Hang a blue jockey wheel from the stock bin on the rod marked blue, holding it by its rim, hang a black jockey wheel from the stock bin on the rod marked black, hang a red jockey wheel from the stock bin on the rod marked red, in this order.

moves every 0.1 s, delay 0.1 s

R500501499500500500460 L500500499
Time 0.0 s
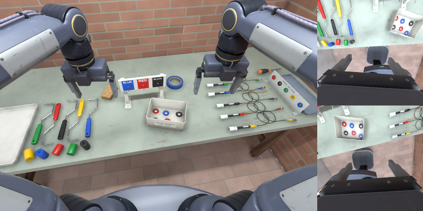C551 R546595340500600500600500502110e575536267 L449598338500600500600500502110e424535264

R497505502500500500460
R493511508500501500460
R488519514500502500500 L500501500
R484527520500503500500
R481532524501503500500
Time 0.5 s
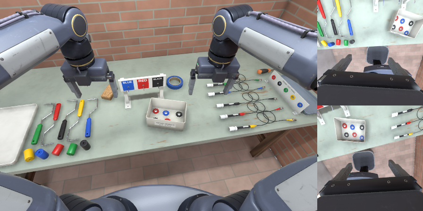C551 R542602344500600499600500500110e573536272 L449598338500600500600500502110e424535264

R478536526501503500500
R477538527500504500460
R478538527500504500466
R479538526501503500500
R479539526501503501500
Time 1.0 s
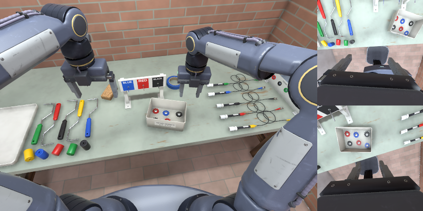C551 R530621359501600499600499493049e565541291 L449598338500600500600500502110e424535264

R479540526501503501500
R481540524501503500500
R480541524501503500500
R480541524501503500500
R482539522501503500500
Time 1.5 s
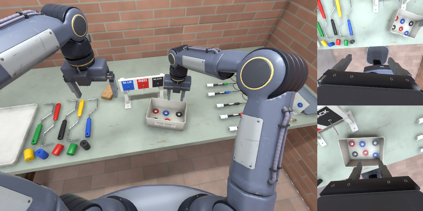C551 R519643373500600499599500487049e554551309 L449598338500600500600500502110e424535264

R483537521501503501500
R485531518501503501500
R489523514500502500500
R494513507
R498506502
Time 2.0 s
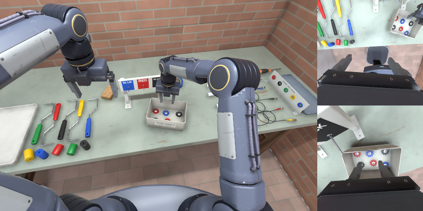C551 R511660383500600499599500483049e545565322 L449598338500600500600500502110e424535264

hold
hold
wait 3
R501500498
hold
hold
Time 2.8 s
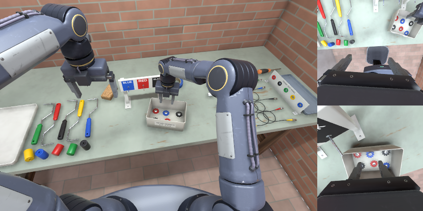C551 R511661383500600499599500483049e544566322 L449598338500600500600500502110e424535264

R500501499
R500506499
R500513499
R501521499
R500527500
R500530500
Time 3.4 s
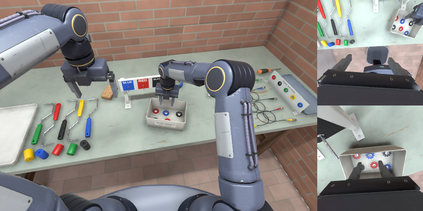C551 R511666383500600499599500483049e544568324 L449598338500600500600500502110e424535264

R500531499501500500500
R500528499
R500524500
R500519500
R501514499
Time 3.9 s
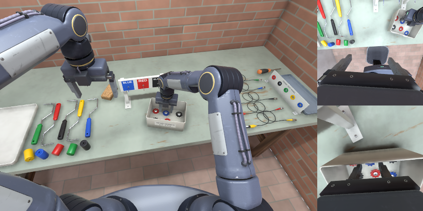C551 R511681383500600500599500483049e542576329 L449598338500600500600500502110e424535264

R501509499
R500506499
hold
hold
R500500499500500500460
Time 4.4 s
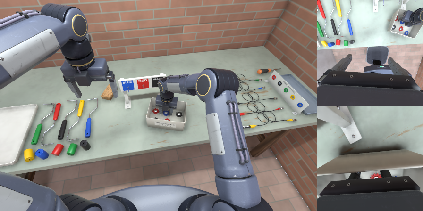C551 R511686383500600500599500483049e541579330 L449598338500600500600500502110e424535264

R500500499500500500460
R500500499500500500460
hold
hold
R501500499500500500460
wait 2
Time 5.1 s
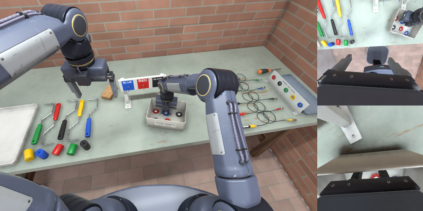C551 R511686383500600500599500483040e541579330 L449598338500600500600500502110e424535264

hold
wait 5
R500491499
R500481499
R499474498502501502500
R497471498504501503500
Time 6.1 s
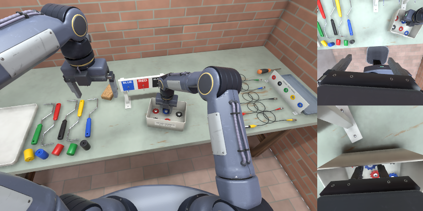C551 R511681383500600500598500483040e541576329 L449598338500600500600500502110e424535264

R494472497506501506500
R492478496508501508500
R490484495511501510500
R487488494514501512500
R487490494514501512500
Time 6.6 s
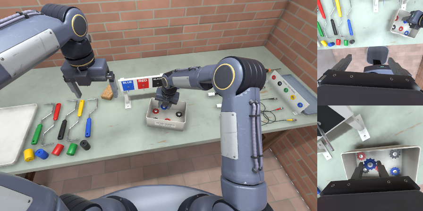C551 R506668381486598517597517482040e547564321 L449598338500600500600500502110e424535264

R488490495514500512500
R487490495514499513500
R487490495514498513500
R487491495514498512500
R487490495514498512500
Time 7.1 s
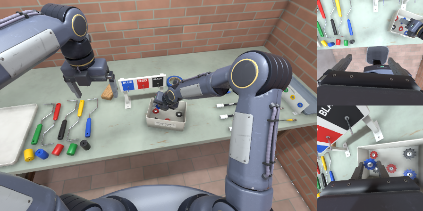C551 R499663379464584540590543491040e553556315 L449598338500600500600500502110e424535264

R487490495514497512500
R486490496514498511500
R484492497514500508500e478497498
R482493499514503505500
R480493501514506504500
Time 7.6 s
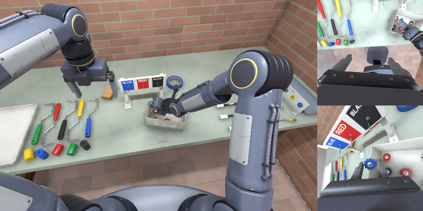C551 R490658377450561561580559507040e547554313 L449598338500600500600500502110e424535264

R480493503513509502500
R480493504514511502500
R479494504514511503500
R479494505514511503500
R479494505514511504500
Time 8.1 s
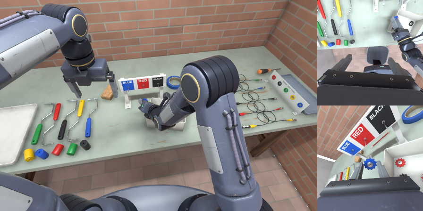C551 R480654380459543580579561508040e525556309 L449598338500600500600500502110e424535264

R479494504515511505500
R479494503515511506500
R479494503514511507500
R480495504514510507500
R481495507513508506500
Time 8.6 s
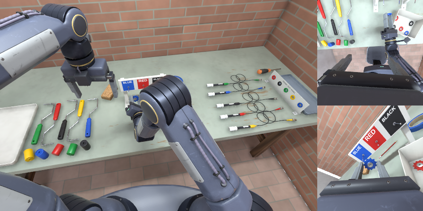C551 R469651382474516595574567509040e504567306 L449598338500600500600500502110e424535264

R484496509510507505500
R488497509507505504500
R493499508504502503500
R497499505
R500500502501500500500
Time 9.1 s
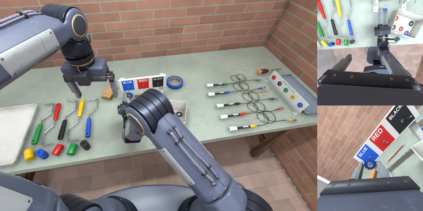C551 R462649387483500599569571512040e495578306 L450598338500600500600500502110e424535264

hold
hold
hold
R500499501
R499499503
R499499504
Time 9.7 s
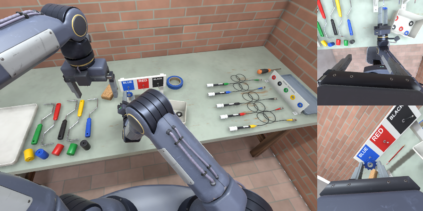C551 R462649388483500599570571512040e495578306 L449598338500600500600500502110e424535264

R500499503
R500500503
R500500503
R500500503
R500500503
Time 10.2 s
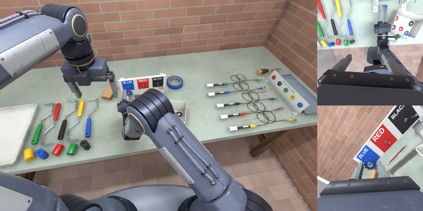C551 R461649390483500599570571512040e495579307 L449598338500600500600500502110e424535264

R500500504
R499500505
R499500505
R500500505
R500500504
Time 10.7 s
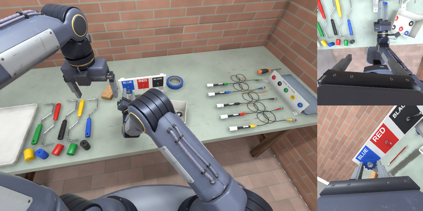C551 R461649393483500599570571512040e495580308 L449598338500600500600500502110e424535264

R499500504e498502499
R499500505
R499500505
R500500505
R500500505
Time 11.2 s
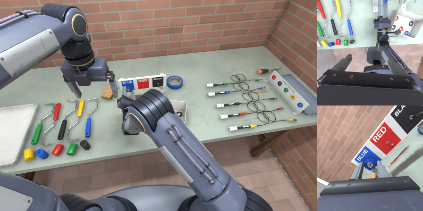C551 R460648396483500599570571512040e495581309 L449598338500600500600500502110e424535264

R500500504
R500500503
R500500501
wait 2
R501500499500500500510
R501500499500500500509
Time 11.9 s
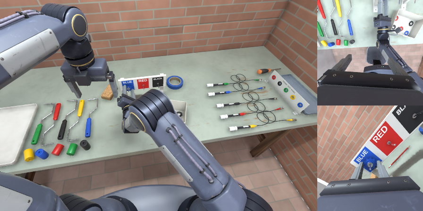C551 R460648398483500599570571512040e496581309 L449598338500600500600500502110e424535264

hold
hold
R500500498
R501500495
R502500490
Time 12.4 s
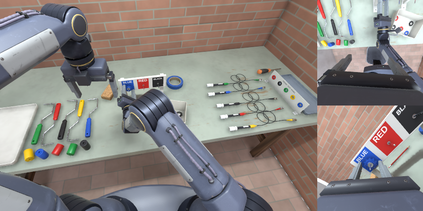C551 R460648398483500599570570512049e496581309 L449598338500600500600500502110e424535264

R503500485
R503500481
R504500480
R504500480
R503500483
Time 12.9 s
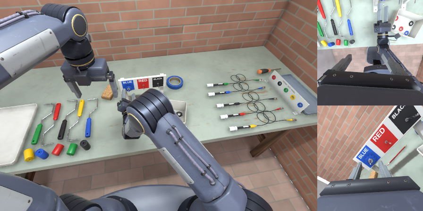C551 R461648390483500598570570512049e495578307 L449598338500600500600500502110e424535264

R502500488
hold
hold
hold
hold
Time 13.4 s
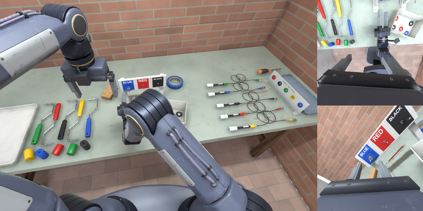C551 R462648385483500599570571512049e494577305 L449598338500600500600500502110e424535264

hold
R501501500
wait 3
R500501499e502501503
Re511501512
Re518502520
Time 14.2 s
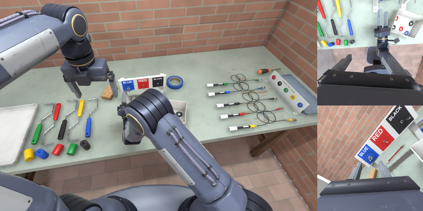C551 R462649385483500599570570512049e496577307 L449598338500600500600500502110e424536264

Re521503522
Re521503520
R502500499497501501500
R503501499493502501500
R504502497489503501500
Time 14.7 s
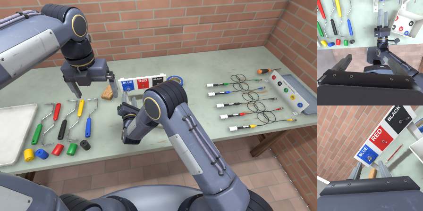C551 R462649385484503599569571509049e504578315 L449598338500600500600500502110e424535264

R506503497486505501500
R506503496484506501500
R506504496483506501500
R506504496482506501500
R507504496482507500500
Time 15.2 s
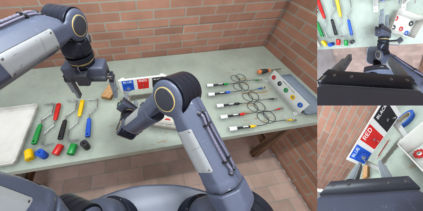C551 R465651383493530595568571482049e511570314 L449598338500600500600500502110e424535264

R507503496483507499500
R506504496483507499500
R506504496483507499500
R508504496483507499500
R510504495483506500500
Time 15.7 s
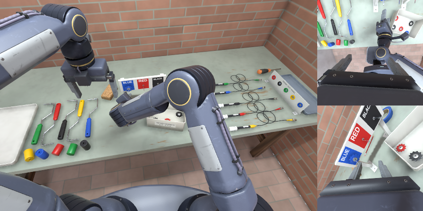C551 R469653382506560580564559451049e518565314 L449598338500600500600500502110e424535264

R513505493483504500500
R516505492483502502500
R518506492482502503500
R520506492482502504500
R521506492482501504500
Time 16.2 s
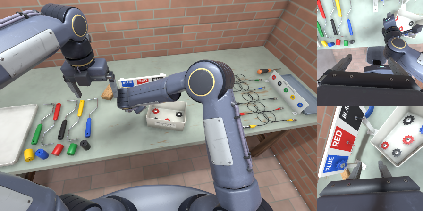C551 R477655378508583556559541431049e530563318 L449598338500600500600500502110e424535264

R521506491482502504500
R521506491481503504500
R520506491482503504500
R521507491482504504500
R521507492482504503500
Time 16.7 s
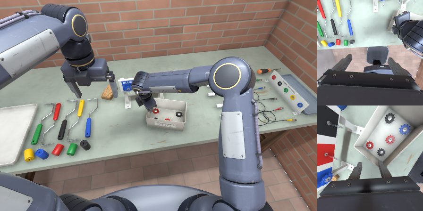C551 R488658373502597525553520418049e546567323 L449598338500600500600500502110e424535264

R518506492483503502500
R514504493487503502500
R510502495491502501500
hold
R502501499499501500500
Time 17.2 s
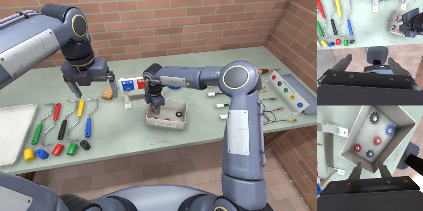C551 R495660371499600500548501412049e554573327 L449598338500600500600500502110e424535264

hold
R500501499500500500500
R500502499
R500507500500501500500
R501513500
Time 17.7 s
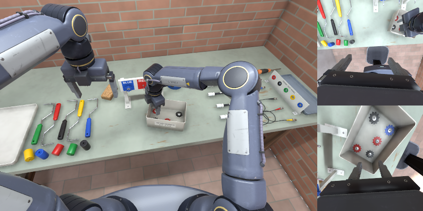C551 R495662371499600500547500412049e554574328 L449598338500600500600500502110e424535264

R501521501500501500500
R501527501500502500500
R501531501
R500531500501501500500
R500529500
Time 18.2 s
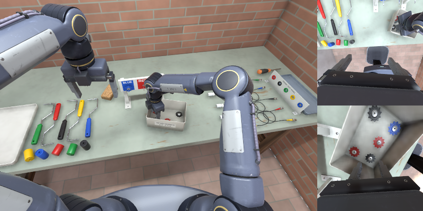C551 R496674371500600500545500411049e553579331 L449598338500600500600500502110e424535264

R500524499
R500518499
R501514500
R501510500
R500505499
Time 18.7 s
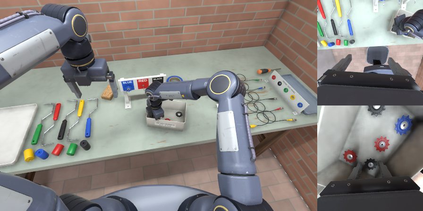C551 R496685371500600500545500411049e551586333 L449598338500600500600500502110e424535264

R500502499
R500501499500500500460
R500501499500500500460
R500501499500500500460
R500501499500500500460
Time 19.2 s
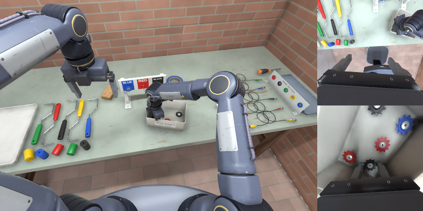C551 R496686371500600500545500411041e551587334 L449598338500600500600500502110e424535264

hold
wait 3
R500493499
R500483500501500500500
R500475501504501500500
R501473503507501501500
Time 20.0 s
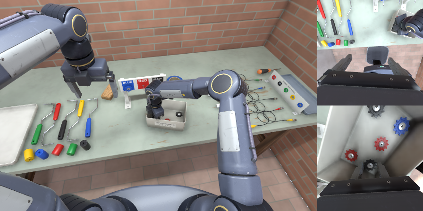C551 R496680372500600502545502410041e552583332 L449598338500600500600500502110e424535264

R502475506511501502500
R502480508514502502500
R502482509516503503500e500472484
R503485509518502503500e497473483
R503486510519502503500
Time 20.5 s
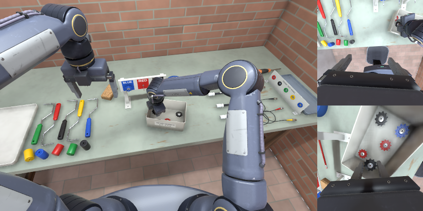C551 R497669376496597526541525412041e554571326 L449598338500600500600500502110e424535264

R502486510519503504500
R502486510518503504500
R503486509518502504500
R503486509519502504500
R503486509518502504500
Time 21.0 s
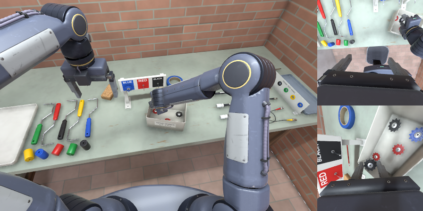C551 R498661382491579560534559427040e548558316 L449598338500600500600500502110e424535264

R502486510518502505500
R503486510518502505500
R502487510519502506500
R502488509519502507500
R502491507518502507500
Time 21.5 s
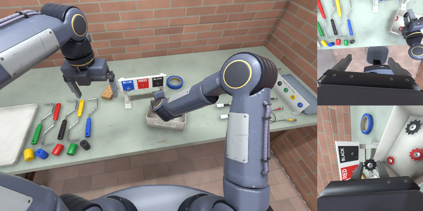C551 R499654387488556582526581448040e550559317 L449598338500600500600500502110e424535264

R503493505518502507500
R503494504518502508500
R503495503518501508500
R503496503518501508500
R503496503517501508500
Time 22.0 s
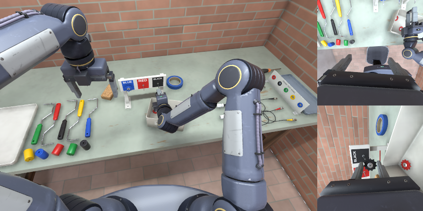C551 R501650390485525596512597477040e552569325 L449598338500600500600500502110e424535264

R503496506515500507500
R502497508512500506500
R501498510508500504500
R500499509505500502500
R500500505
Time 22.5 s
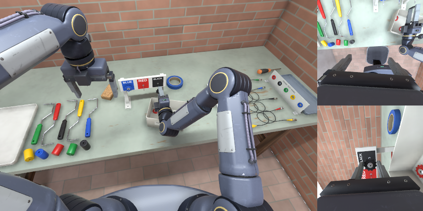C551 R502649394484501599501600499040e551580331 L449598338500600500600500502110e424535264

hold
hold
hold
R500500499500502500500
R500500500500505500500
R499500500501506500500
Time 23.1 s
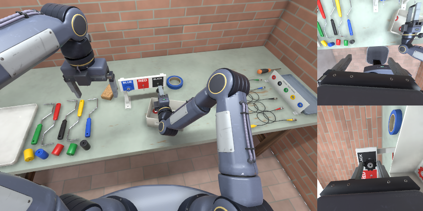C551 R502649395486500599500600500040e550582332 L449598338500600500600500502110e424535264

R500500500501507500500
R500499500500506500500
R500499500500504500500
R500500501
R500501503
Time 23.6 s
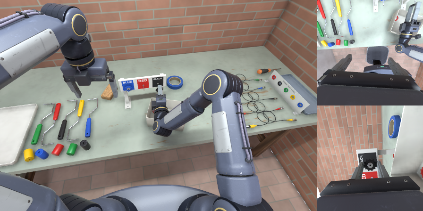C551 R501648396496500600500600500040e547583332 L449598338500600500600500502110e424535264

R500500503
R500500503
R499500504
R499500505
R499500505
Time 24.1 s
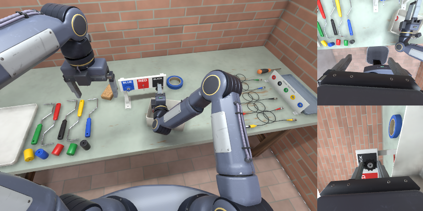C551 R501648398496499600500600501040e546584333 L449598338500600500600500502110e424535264

R499500505
R500500504
R500500504
R500500505
R499500505
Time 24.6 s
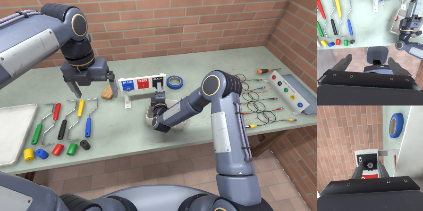C551 R501648401496500600500600500040e546584333 L449598338500600500600500502110e424535264

R499501504
R499501504
R499500505
R499500504
R500500502
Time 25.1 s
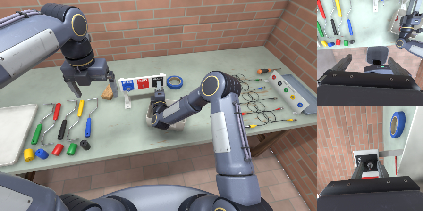C551 R500648404496500600500600500040e546585333 L449598338500600500600500502110e424535264

hold
hold
hold
R500500499500500500510
R500500499500500500508
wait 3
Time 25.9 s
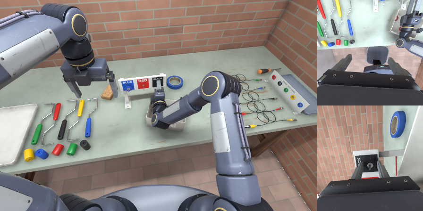C551 R500648405496500600500600500048e546585333 L449598338500600500600500502110e424535264

hold
R501500497
R501500495
R502500490
R502500485
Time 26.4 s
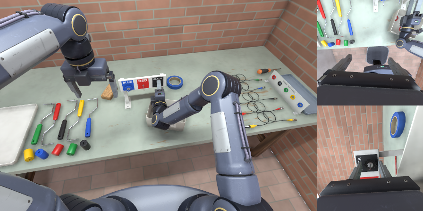C551 R500648403496500600500600500048e546585333 L449598338500600500600500502110e424535264

R503500481
R504500479
R504500480
R503500483
R502500488
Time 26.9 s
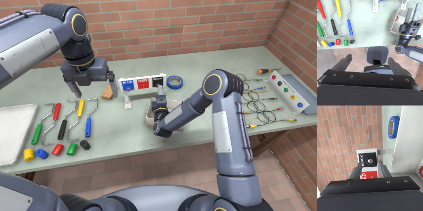C551 R502648393495500600500600500048e547583332 L449598338500600500600500502110e424535264

hold
hold
hold
R500501499497498499500
R501502498494496498500
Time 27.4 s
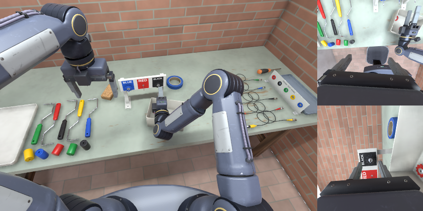C551 R502648392494502600501600498048e548582332 L449598338500600500600500502110e424535264

R502501497492494497500
R502502497489492496500
R503502497487491496500
R503503497486491496500
R502502497486490496500
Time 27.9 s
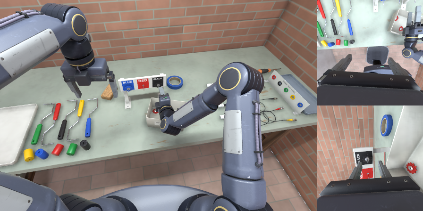C551 R503649391483520596508598481048e554574328 L449598338500600500600500502110e424535264

R503502497486489497500
R503503497486489498500
R503503497485489498500
R502502496485489498500
R502502496486490499500
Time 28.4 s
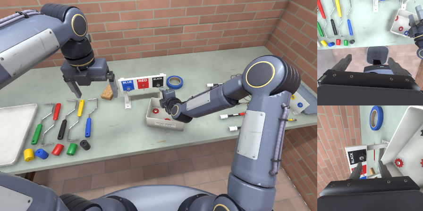C551 R504651389466546582519589458048e565563319 L449598338500600500600500502110e424535264

R502503496486490500500
R503503497486491500500
R503503495486492499500
R503504493486494497500
R503505490487497494500
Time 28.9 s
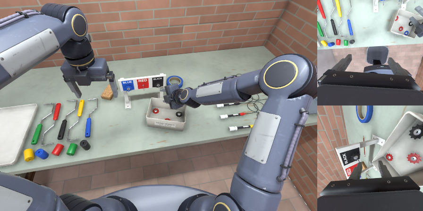C551 R506652387455565561529575441048e571558313 L449598338500600500600500502110e424535264

R503505488487499492500
R504506487487499490500
R504506487488499488500
R504506487488499488500
R504506486488499487500
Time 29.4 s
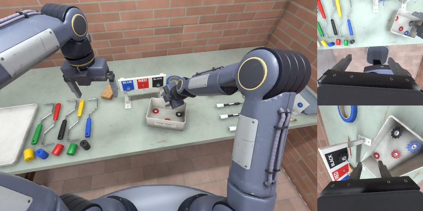C551 R508655381467585542542553426048e553550308 L449598338500600500600500502110e424535264

R505507486487498487500
R504506487487498488500
R505506487487497488500
R505506486487496488500
R505506487487496489500
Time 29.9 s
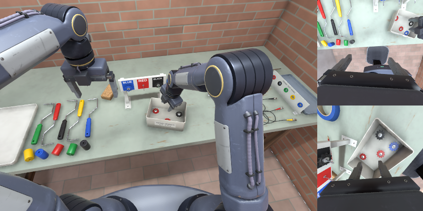C551 R511658373489598516555519419048e534551306 L449598338500600500600500502110e424535264

R504505489488496491500
R503504491491497493500
R502504493494497495500
R501502495496498497500
hold
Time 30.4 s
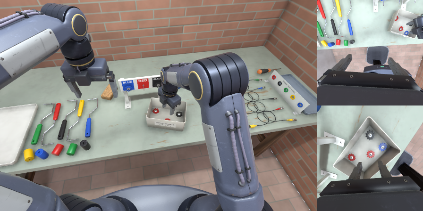C551 R512660369500600500561500421048e529555309 L449598338500600500600500502110e424535264

hold
R500507499
R500515499
R500522500
R501527500
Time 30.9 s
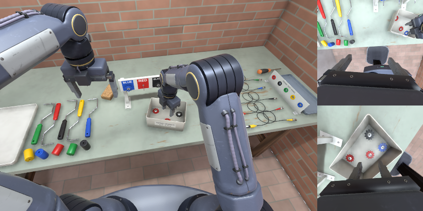C551 R512664369500600500561500421048e528556310 L449598338500600500600500502110e424535264

R501531500
R501532499
R500530499
R500524499
R500519499
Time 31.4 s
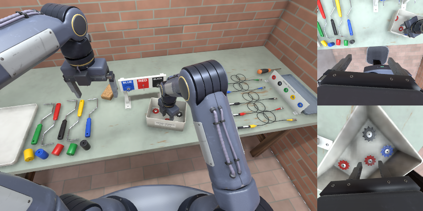C551 R512680369500600499561499421048e525564317 L449598338500600500600500502110e424535264

R501514499
R501509499
R500505500
R500502500
R500501499
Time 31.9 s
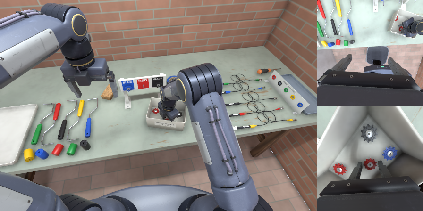C551 R512686369500600500561500421048e524568320 L449598338500600500600500502110e424535264

R500501499501500500460
R500501499501500500460
R500501499500500500460
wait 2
R500501499501500500490
R500501499501500500490
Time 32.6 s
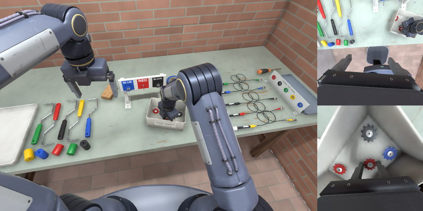C551 R512686369500600500561500421040e524568320 L449598338500600500600500502110e424535264

R500501499500500500490
hold
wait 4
R500492500
R500483500501500501500
R498476500503499501500
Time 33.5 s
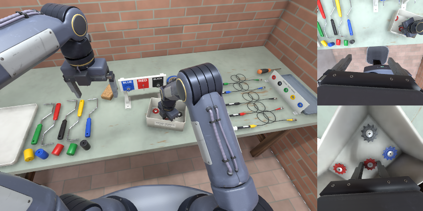C551 R512685369500600500561500421040e525568319 L449598338500600500600500502110e424535264

R496475501506498502500
R493479504510497504500
R491483506513496505500
R489487506515495505500
R489490507517494505500
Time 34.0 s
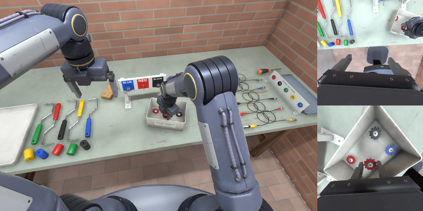C551 R509673371494599514564514425040e528558312 L449598338500600500600500502110e424535264

R489491507518494505500
R489491507517494505500
R488490507518494505500
R489491507517494504500
R489491507517494503500
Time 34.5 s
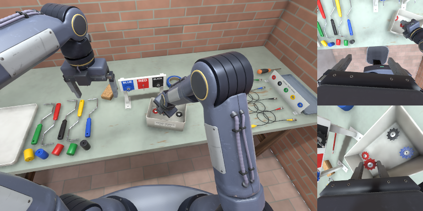C551 R503667376482588543569543442040e530553307 L449598338500600500600500502110e424535264

R488491507518494503500
R488491506518494503500
R489491507519493502500
R489491507519493502500
R489491507518494502500
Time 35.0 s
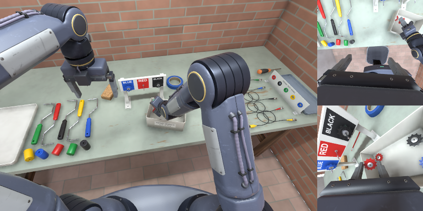C551 R496662380471568567572561468040e528553307 L449598338500600500600500502110e424535264

R489491507518496500500
R489490506519498499500
R490490505519500498500e465514496
R490490505519502497500
R489489505518505496500
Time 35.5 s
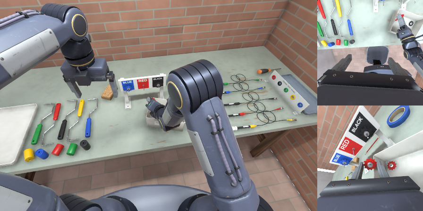C551 R490657384467542584574567496040e516559308 L449598338500600500600500502110e424535264

R490489505518506496500
R490490505518506497500
R490490505517506497500
R490491507515506497500
R492493509513505498500
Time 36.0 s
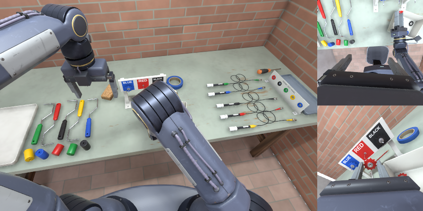C551 R484651387478514596579561510040e498570303 L449598338500600500600500502110e424535264

R494495510509504499500
R496497510505502500500
R498499506
hold
hold
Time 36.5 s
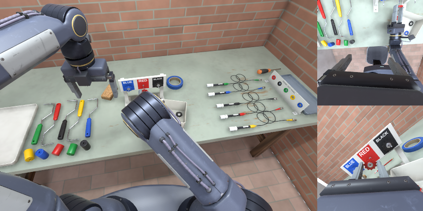C551 R481649392484500599581558514040e493577303 L449598338500600500600500502110e424535264

hold
R500500500
R500500502
R500500503
R500501503
R500501503
R500500503
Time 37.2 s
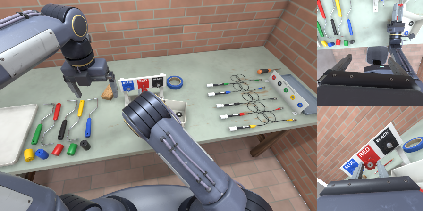C551 R481649393483500599581558513040e493578304 L449598338500600500600500502110e424535264

R500500504
R499500505
R499500505
R500500505
R500500504
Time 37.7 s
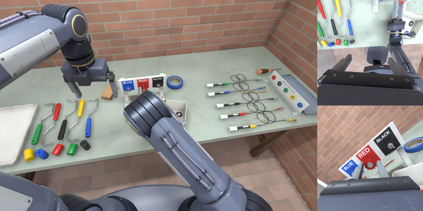C551 R481649396483500599581558514040e493578305 L449598338500600500600500502110e424535264

R500500505
R500500505
R500500505e497504499
R499500504e497504499
R499500504e500503502
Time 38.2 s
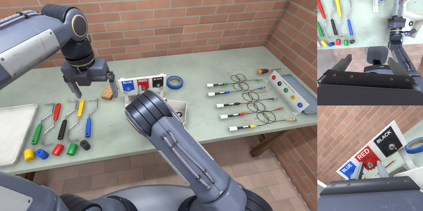C551 R480649399483500599581558514040e493579306 L449598338500600500600500502110e424536264

R500501504
R500501503
R500500501
hold
hold
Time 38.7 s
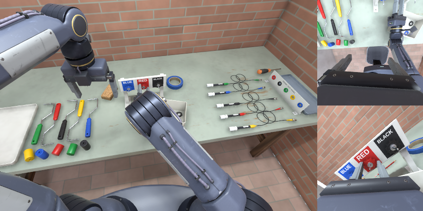C551 R480649401483500599581558514040e494580307 L449598338500600500600500502110e424535264

R500500499501501500510
R500500499501501500509
R500500499500500500500
hold
R501500497
R501500494
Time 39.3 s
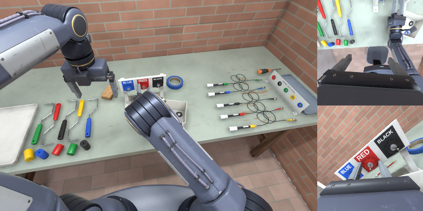C551 R480649401484500599581558513049e493580306 L449598338500600500600500502110e424535264

R502500488
R504500481
R505497475
R506492469
R506488468500500500540
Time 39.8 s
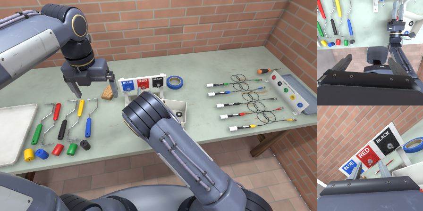C551 R481648393484500599581558513049e493577303 L449598338500600500600500502110e424535264

R505486470500500500540
R504486477501500500540
R503487483501500500540
R502491489500500500540e500491489
R502497495500500500537
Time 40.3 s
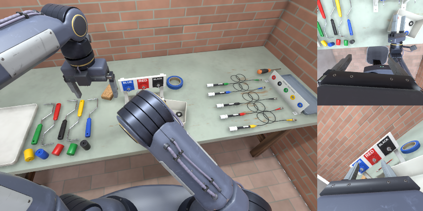C551 R483641379483500599581557514073e493568295 L449598338500600500600500502110e424535264

R501500499
hold
hold
hold
R500500499
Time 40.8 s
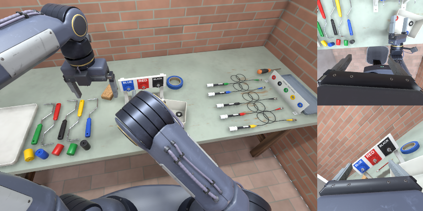C551 R484640378483500599581557514110e493567294 L449598338500600500600500502110e424535264

hold
hold
hold
hold
hold
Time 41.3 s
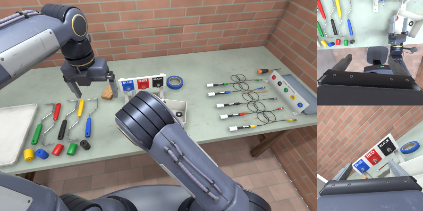C551 R484640378483500599581557514110e493567294 L449598338500600500600500502110e424535264

hold
hold
hold
hold
hold
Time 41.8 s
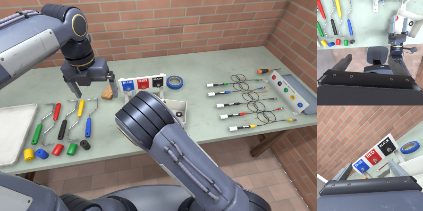C551 R484640378483500599581557514110e493567294 L449598338500600500600500502110e424535264

done
